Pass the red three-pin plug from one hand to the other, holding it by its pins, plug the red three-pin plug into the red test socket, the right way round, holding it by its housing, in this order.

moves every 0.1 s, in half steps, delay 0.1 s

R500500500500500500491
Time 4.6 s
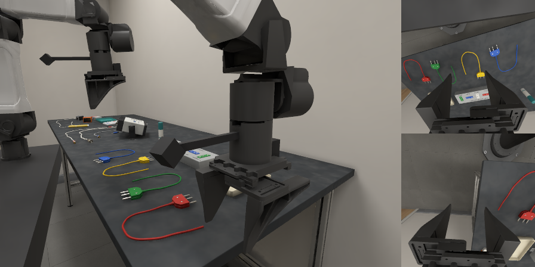C512 R509551314501600499449501586075 L421516407500600501451499587075

R500496511502500496500
R499490528505502493500
R497480553510502487500
R491468581513502480500
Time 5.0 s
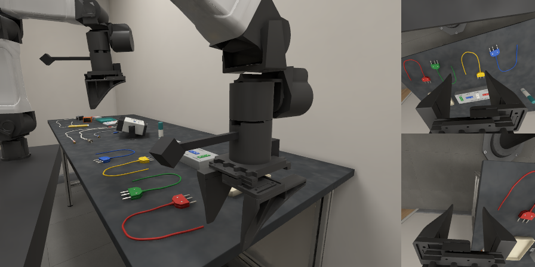C512 R509551315501600499449501586066 L421516408500600501451499587075

R487456610518504473500
R486448629521506467500
R485450642521510466500
R483458650522512468500
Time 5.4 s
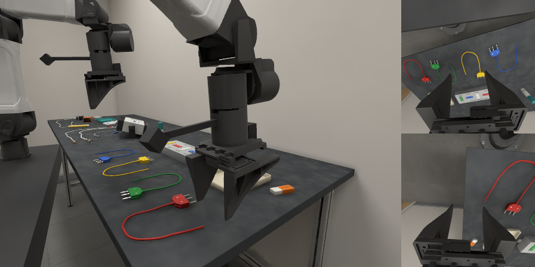C512 R505548329509599505447500585066 L421516408500600501451499587075

R484472654520514469500
R484486654518514473500
R483502651516514474500
R482520649515514476500
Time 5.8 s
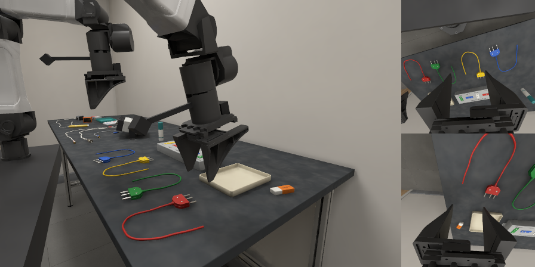C512 R500543351521597514448499585066 L421516408500600501451499587075

R482544617511514481500
R485566574506514487500
R494574539
R504576517501510494500
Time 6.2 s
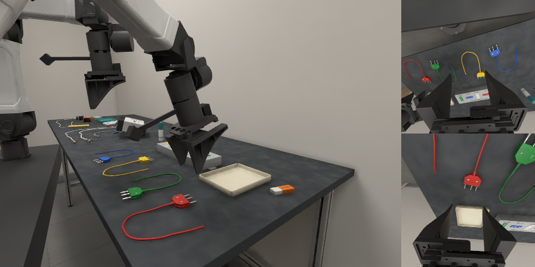C512 R495548367528594518450498586066 L421516408500600501451499587075

R506568501
hold
hold
hold
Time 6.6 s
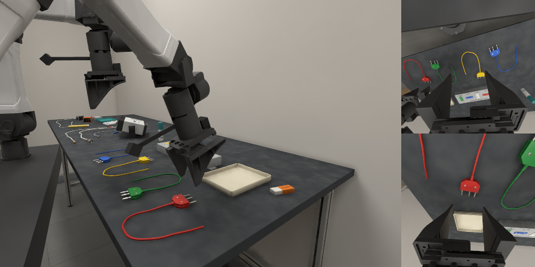C512 R495556367530594517452499588066 L421516408500600501451499587075

R506520502501506498500
R506538496499512502500
R508558492502518505500
R505578489501520507500
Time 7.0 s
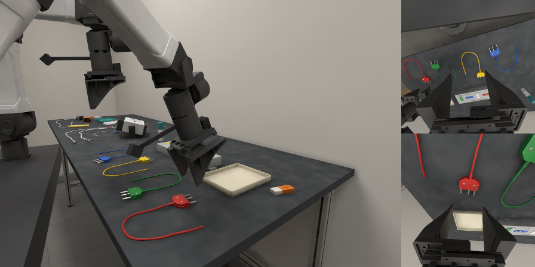C512 R496556368531593519453498588066 L421516408500600501451499587075

R504588486501518509500
R501578487499514508500
R501560494
R500540500
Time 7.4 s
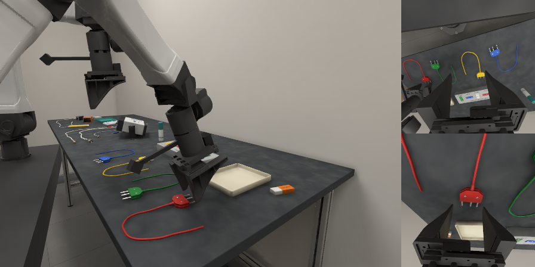C512 R496566366529594515459498591066 L421516408500600501451499587075

R502528501
R501524498501504503500
hold
hold
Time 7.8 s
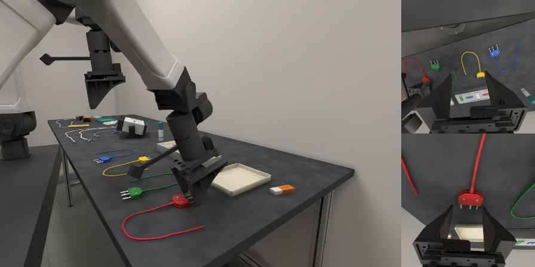C512 R496567367530594517460497591066 L421516408500600501451499587075

hold
R498522495498502506494
hold
R498522495498502506494
hold
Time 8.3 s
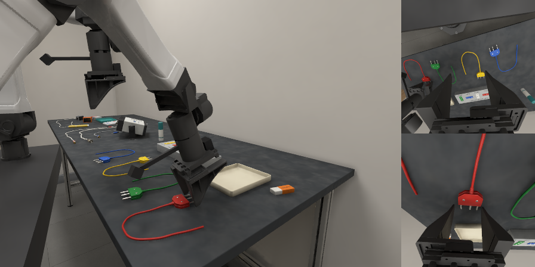C512 R496568367529594516460497591054 L421516408500600501451499587075

R500518496498502504494
hold
R500518496498502504494
hold
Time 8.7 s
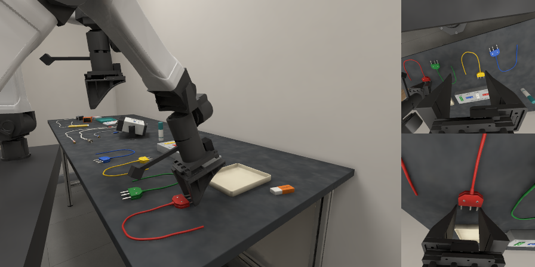C512 R496568367529594516460497592042 L421516408500600501451499587075

R500518496498502504494
hold
R499518497498502504494
hold
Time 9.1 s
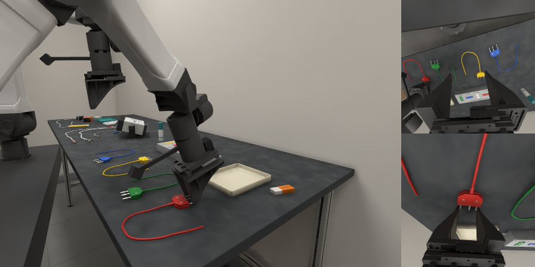C512 R496568367529594516460497592038 L421516408500600501451499587075

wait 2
R500502500501502503500 L499498502503504497493
R503482503502502501500 L498498504506508492500
R505454509504502500500 L498496506511516485500
R508422512508502497500 L497494507516522478500
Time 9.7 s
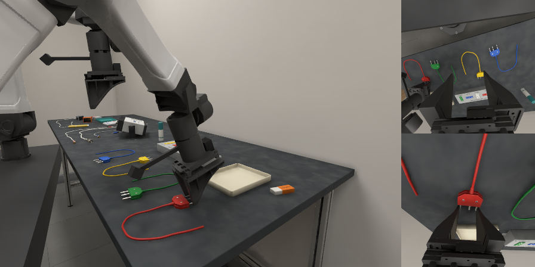C512 R496568367529594516460497592038 L421516408500600501452499588068

R508384517510502498500 L496492509523530471500
R502352520513502499500 L497492512528536466500
R481350529513502510500 L499494517531538463500
R456370537512502523500 L502494520531540463500
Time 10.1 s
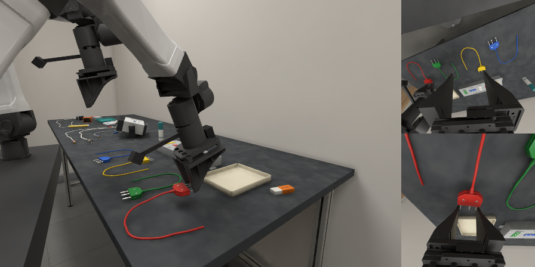C512 R497557368530594518460495591038 L419515407513599508463497593068

R431410540508502538500 L506494522532540461500
R411448540505502550500 L508494523532540461500
R400472544505504559500 L509494519534540460500
R398492550505504563500 L509492519534540460500
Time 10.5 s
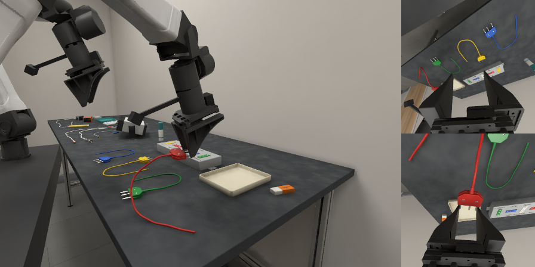C512 R492540376521594527461483590038 L417515409531594516479491597068

R398496550506506566500 L512490518534538460500
R402486556510506563500 L512488518534538460500
R404474561512506562500 L512486518534538460500
R406466566517506562500 L512486518534538460500
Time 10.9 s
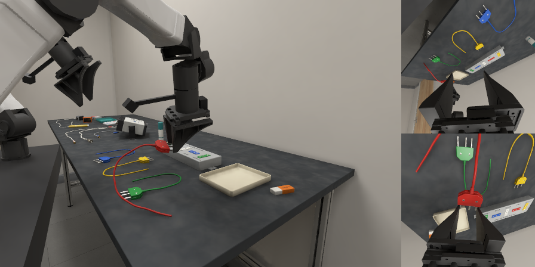C512 R481539384497595530468470590038 L417514410551584520494481598068

R409464570518508560500 L510484517534538460500
R411466570517508562500 L511484516534538460500
R414466574520506561500 L510484511533540460500
R416466579522506560500 L510484507532540461500
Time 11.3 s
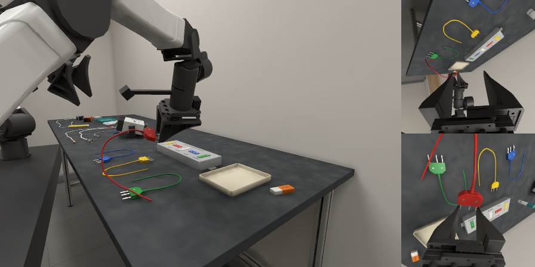C512 R471534393476589539479456587038 L416513411568571519506469595068

R418464578522506560500 L509484508532540461500
R420460579523506558500 L507482509534538460500
R420464579522506560500 L507478509535540459500
R421470577520506559500 L506480507534540460500
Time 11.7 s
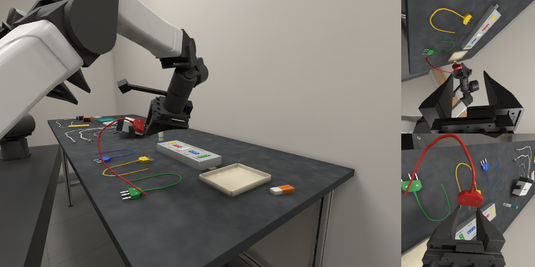C512 R461530402457577547492445583038 L415512413582555514514456589068

R420470574518506560500 L511482505536542461500
R420472570518506560500 L520484500536542463500
R424478565516504559500 L543496497532538472500
R433480560514504554500 L566508494526530481500
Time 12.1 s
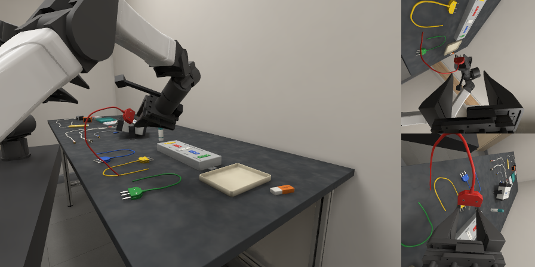C512 R451525411443561555508438578038 L415511415592538509516442580068

R448478554513504545500 L577514488
R461478546513502536500 L575512487510518491500
R475486533 L558500492
R484496522505500519500
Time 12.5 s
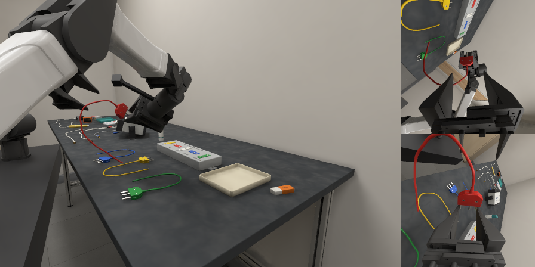C512 R443522418434547559521436574038 L423516414593537503523436573068

hold
hold
R491518501
hold
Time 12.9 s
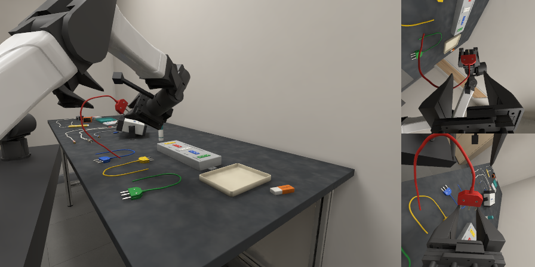C512 R443519420433542561524434572038 L426514414594533502522435573068

hold
hold
hold
R492518499
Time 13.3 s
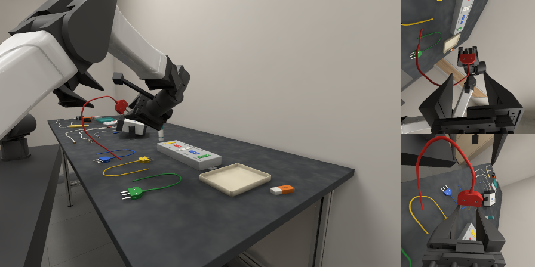C512 R443519420433542561524435572038 L426514414594533501521435573068

hold
hold
hold
hold
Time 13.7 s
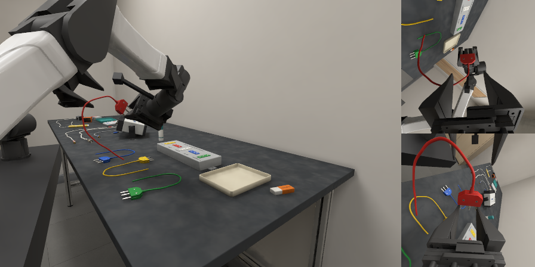C512 R443519420433542561524435572038 L426514414594533501521435573068

hold
hold
hold
hold
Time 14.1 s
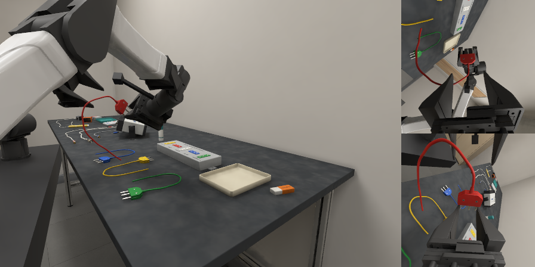C512 R443519420433542561524435572038 L426514414594533501521435573068

hold
hold
hold
hold
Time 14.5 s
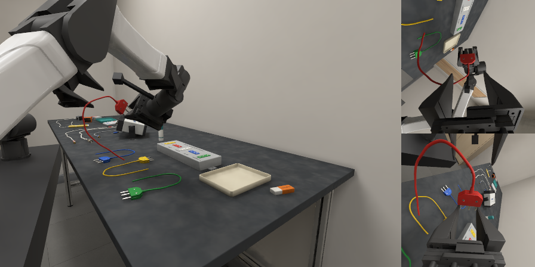C512 R443519420433542561524435572038 L426514414594533501521435573068

hold
hold
L506504501
L522510505503502499500
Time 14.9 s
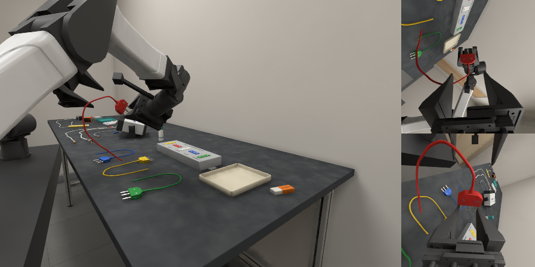C512 R443519420433542561524435572038 L426514414594533501521435573068

L540516508504502500500
L554526512506500502500
L561528511
L566514509
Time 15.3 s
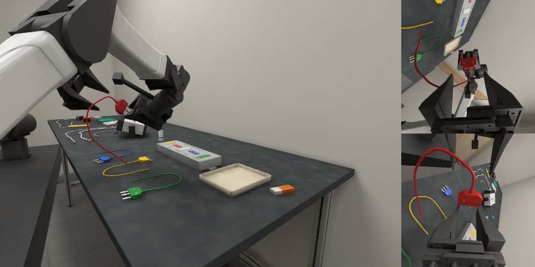C512 R443519420433542561524435572038 L431517415593536502523435572068

L568496510507500490500
L569480506506500485500
L568470503505500483500
L558468503
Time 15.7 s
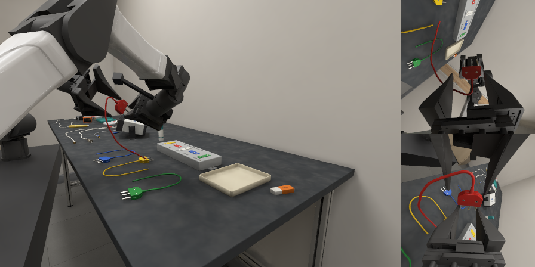C512 R443519420433542561524435572038 L439521416592538503525435572068

L546462505
L535458504
L526460505504500486500
hold
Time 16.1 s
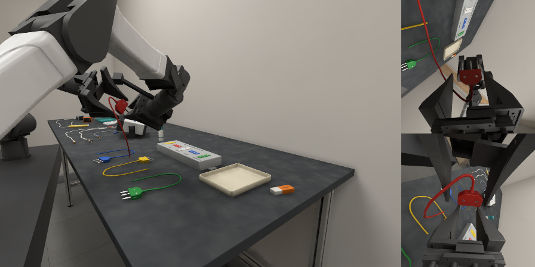C512 R443519420433542561524435572038 L443521416593536503524434572068

hold
hold
hold
hold
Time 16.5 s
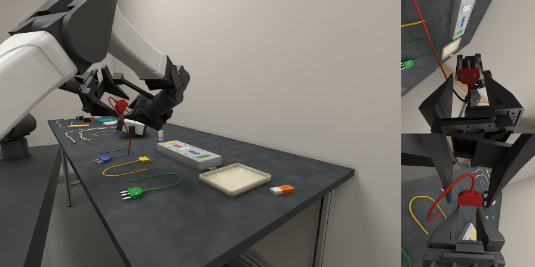C512 R443519420433542561524435572038 L444520416593536503523434572068

hold
hold
hold
hold
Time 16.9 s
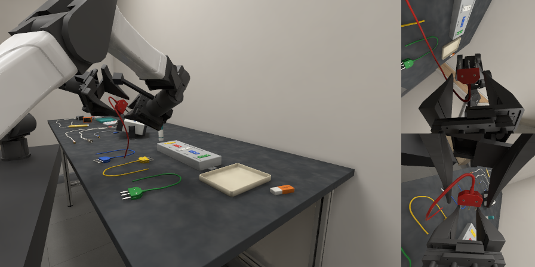C512 R443519420433542561524435572038 L444520416593536503523434572068

hold
hold
hold
hold
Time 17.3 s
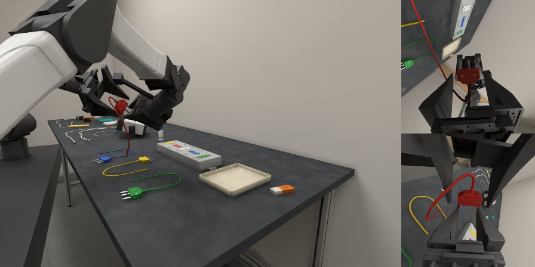C512 R443519420433542561524435572038 L444520416593536503523434572068

hold
hold
L513474501504500491460
L513474501504500491460
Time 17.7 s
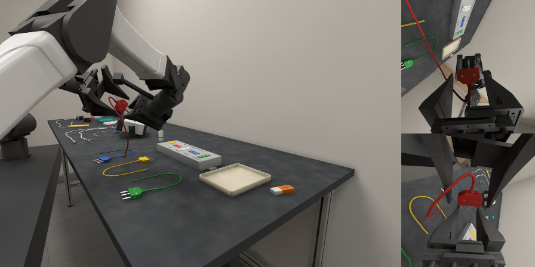C512 R443520420433542561524435572038 L444520416593535503523434572066

L512474503504500491460
L510474502503500493490
L510474502501500492490
L510474502501500492490
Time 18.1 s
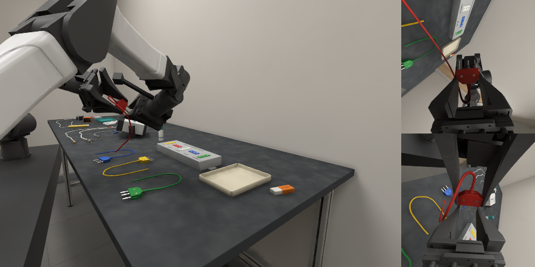C512 R443519420433542561525435572038 L444520416594535503523434571044

hold
L511474500
hold
hold
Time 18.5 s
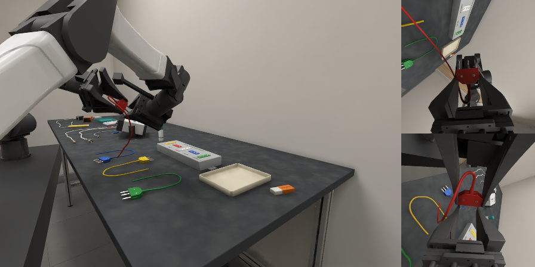C512 R443519420433542561525435572038 L444520416594535503523434571044

hold
hold
hold
hold
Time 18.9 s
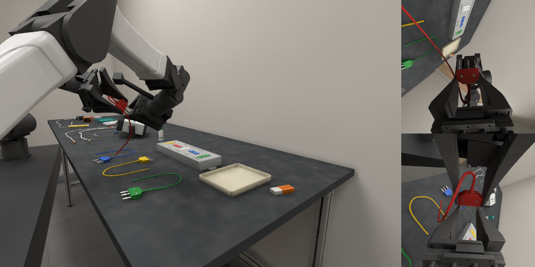C512 R443519420433542561525435572038 L444520416594535503523434571044

hold
hold
hold
hold
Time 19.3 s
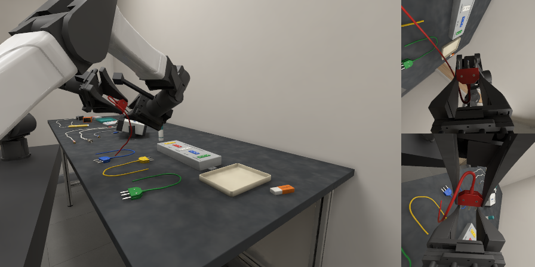C512 R443519420433542561525435572038 L444520416594535503523434571044

hold
hold
hold
hold
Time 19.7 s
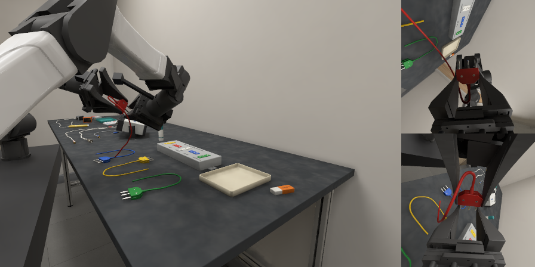C512 R443519420433542561525435572038 L444520416594535503523434571044

R492518499498498506522
hold
hold
hold
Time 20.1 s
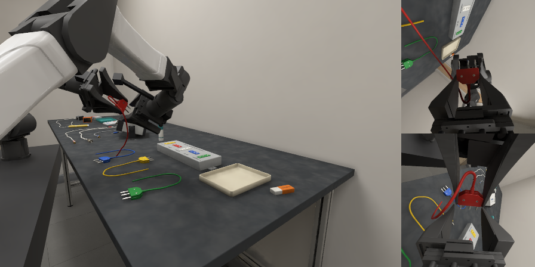C512 R443520420433542561525435572060 L444520416594535503523434571044

R498512499
R511508494498498504500
R530502487499498502500
R555496478
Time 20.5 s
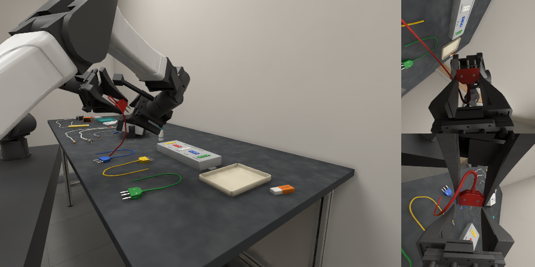C512 R443520420433542561525435572060 L444520416594535503523434571044

R579486464502498501500 L512476503501498492500
R598472444504500500500 L516480509499494493500
R598466420 L521484518494488493500
R584460401500498500500 L532488527487478494500
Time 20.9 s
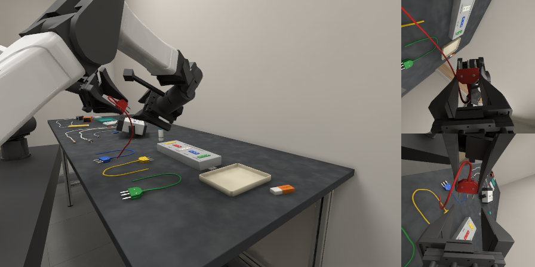C512 R454517416434542563525433570060 L444520416593536503523434572044

R565446391 L543488536481470494500
R549434391 L556488548475460492500
R538430397510492498500 L563488556470454489500
R526440413510492498500 L567492557467450490500
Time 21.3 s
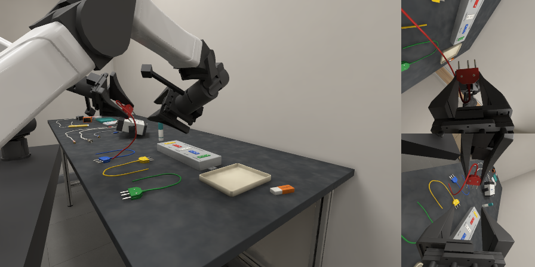C512 R468515403436544563526435571060 L449524419591541510518440578044

R517456431 L567496557465448491500
R505470454504494500500 L563500556466448494500
L559506556465448496500
L554512556466446498500
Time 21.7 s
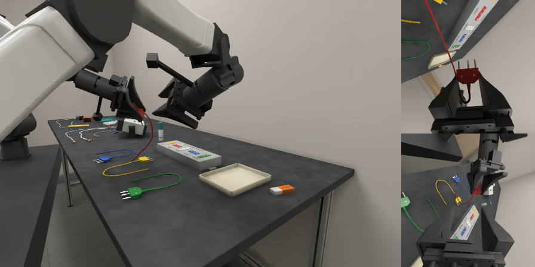C512 R472512395436544563524434571060 L457527426586545523501453588044

R492472488 L552516555466446498500
L552520555465446500500
L551524554464446502500
L549528554463444504500
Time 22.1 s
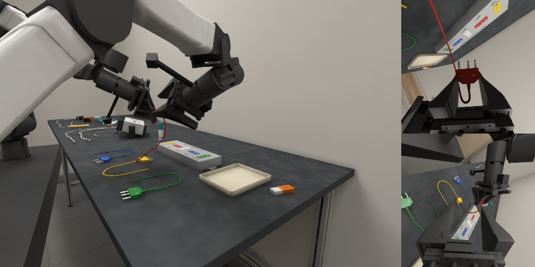C512 R472512394435544562524434571060 L465530433580550534481466592044

L547530553463444504500
L546534550463444506500
L543538551463444506500
L541542552462444508500
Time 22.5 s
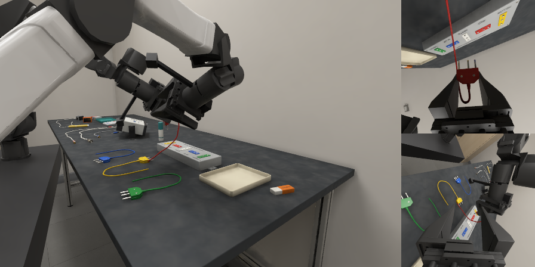C512 R472512394435544562524434571060 L474533440571557543461481590044

L541548552465448507500
L543556551468454504500
L542562549476464500500
L536566537483476499500
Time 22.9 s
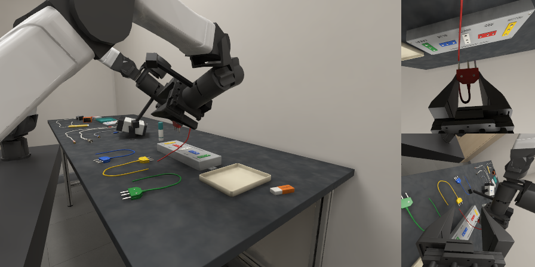C512 R472512394435544562524434571060 L483537447561564547443494582044

L528560527489488500500
L523544518
L525524513
L528506512
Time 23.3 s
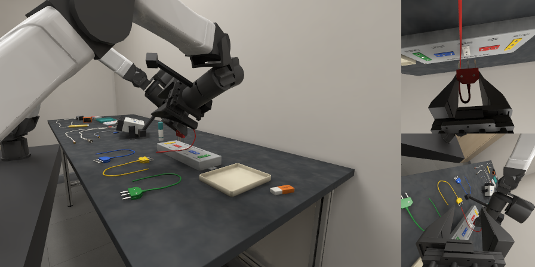C512 R472512394435544562524434571060 L485548450555569547438496578044

hold
hold
hold
hold
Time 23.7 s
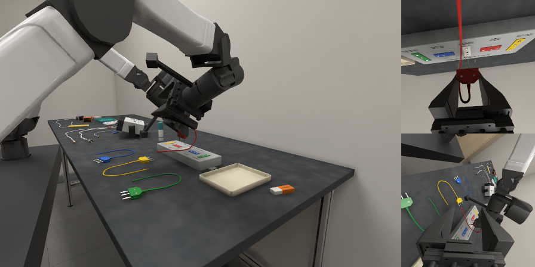C512 R472512394435544562524434571060 L486548450556568547438496578044

L503512519496500498500
L491524531495502502500
L484528548
L477530558492500503500
L477532558
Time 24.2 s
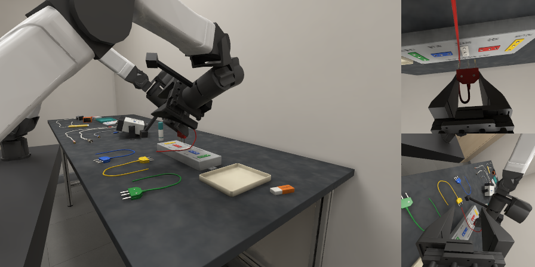C512 R472512394435544562524434571060 L485548453556569547438498578044

L479536550493502501500
L481540540
L483542530
L484542522
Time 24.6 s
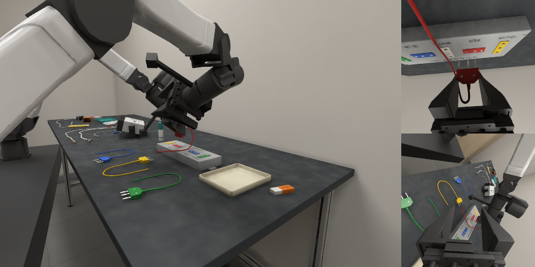C512 R472512394435544562524434571060 L482550462555570546436499577044

L489538515
hold
hold
hold
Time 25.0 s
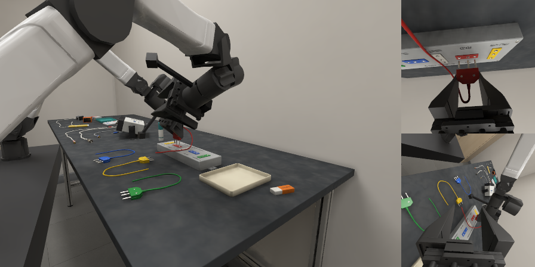C512 R472512394435544562524434571060 L480553464555570545436500577044

L498520504
hold
L500516504501502503500
L503512503502504501500
L505512504
L505514504
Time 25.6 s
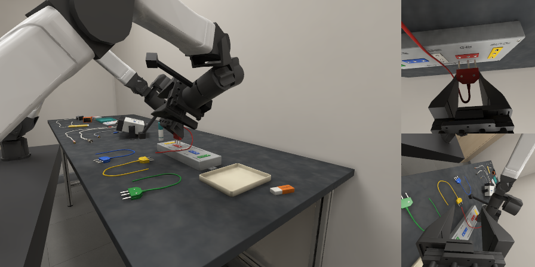C512 R472512394435544562524434571060 L480553464556570545437500578044

L503522503501502503500
L501528503500502504500
L499536502
L497540503499502506500
L488544497496502509500
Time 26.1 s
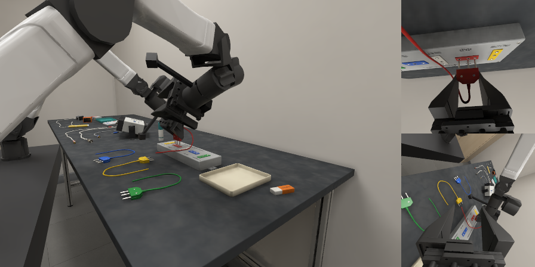C512 R472512394435544562524434571060 L480554464555571545438499578044

L480552491494500515500
L475558487491500516500
L471562486490500518500
L470562485
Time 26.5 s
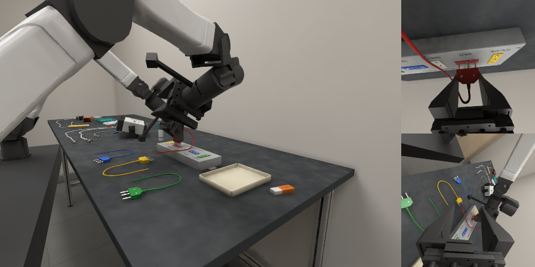C512 R472512394435544562524434571060 L480556464554571544438499578044

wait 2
L464572482489500521500
L457586477487500525500
L445602472485500530500
L424624463479500539500
L373674436468500558500
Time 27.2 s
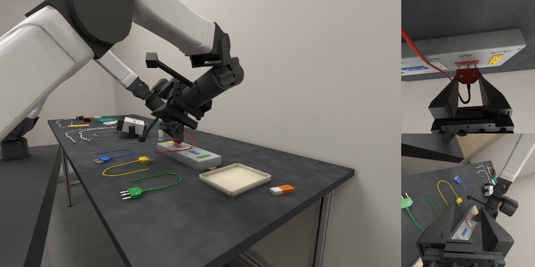C512 R472512394435544562524434571060 L480557464554572544438498578044

L314724407455502583500
L251764371441502607500
L186794334427502634500
L127808304415502657500
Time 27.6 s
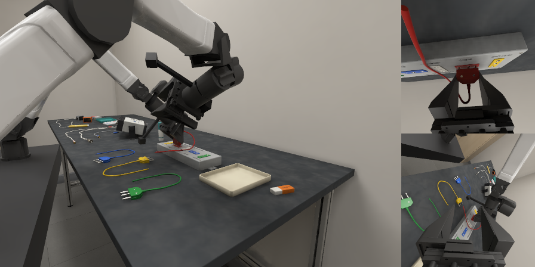C512 R472512394435544562524434571060 L478560464553573544438498578044

R500500500500500500500 L500498500500500500500
L501490503
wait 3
L497486501499500502500
L508464506502500494500
L520440513507500490500
L528428516508500486500
L511460509504500495500
L494494499498500504500
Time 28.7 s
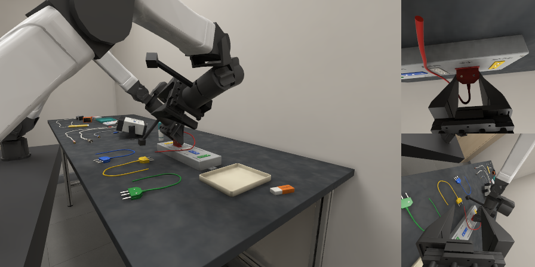C512 R472512394435544562524434571060 L480559464555571545438499578044

L490504498498500506500
L488504497497500507500
hold
hold
L490504498498500506524
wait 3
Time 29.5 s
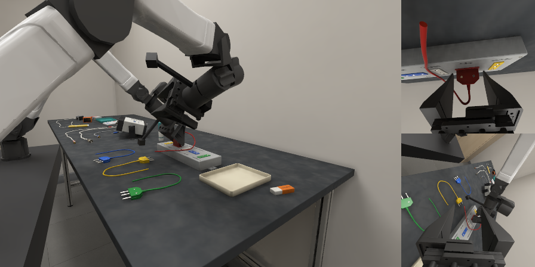C512 R472512394435544562524434571060 L479560464554572544437499578068

L494498498
L489486491
L479472482
L463452469498500504500
L444426458498498504500
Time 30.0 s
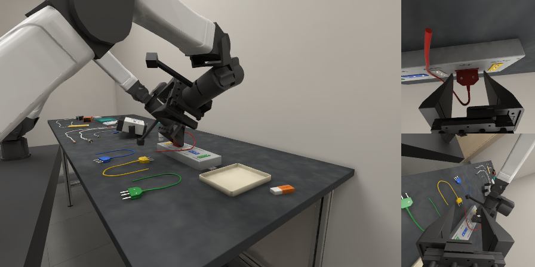C512 R472512394435544562524434571060 L478560463553573544438498578068

L436398451
L435380448
L440380452
L446394459500496504500
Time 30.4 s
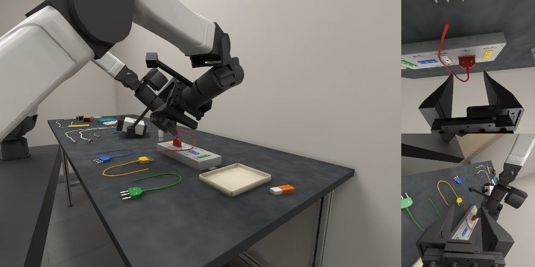C512 R472512394435544562524434571060 L471546457554572544438499579068

L451420466499496506500
L460444472
L471462481
hold
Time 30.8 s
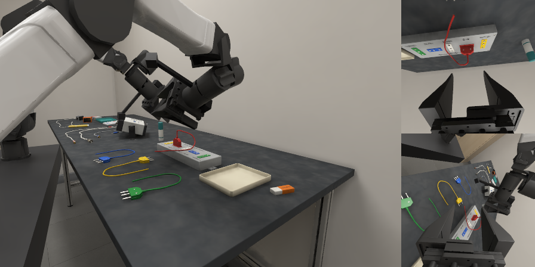C512 R472512394435544562524434571060 L466534453554572544438498579068

hold
L497476497501498498500
hold
L503474499502498494500
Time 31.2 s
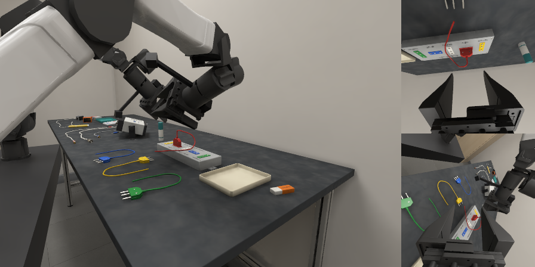C512 R472512394435544562524434571060 L464534452551574543438497578068

hold
hold
hold
hold
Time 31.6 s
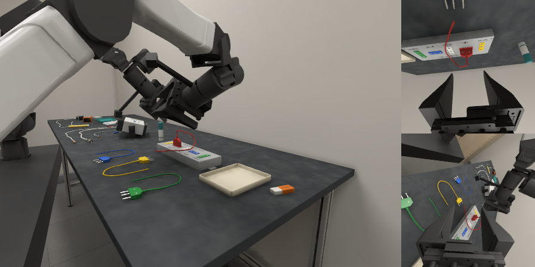C512 R472512394435544562524434571060 L464534452551574543438497578068

hold
hold
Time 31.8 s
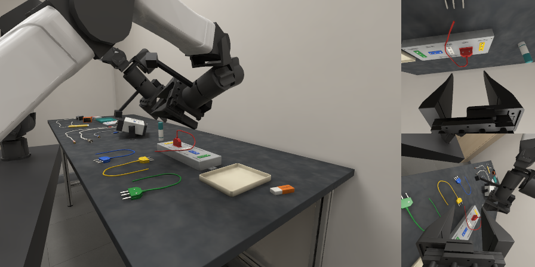C512 R472512394435544562524434571060 L464534452551574543438497578068

hold
hold
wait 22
L503476499
done
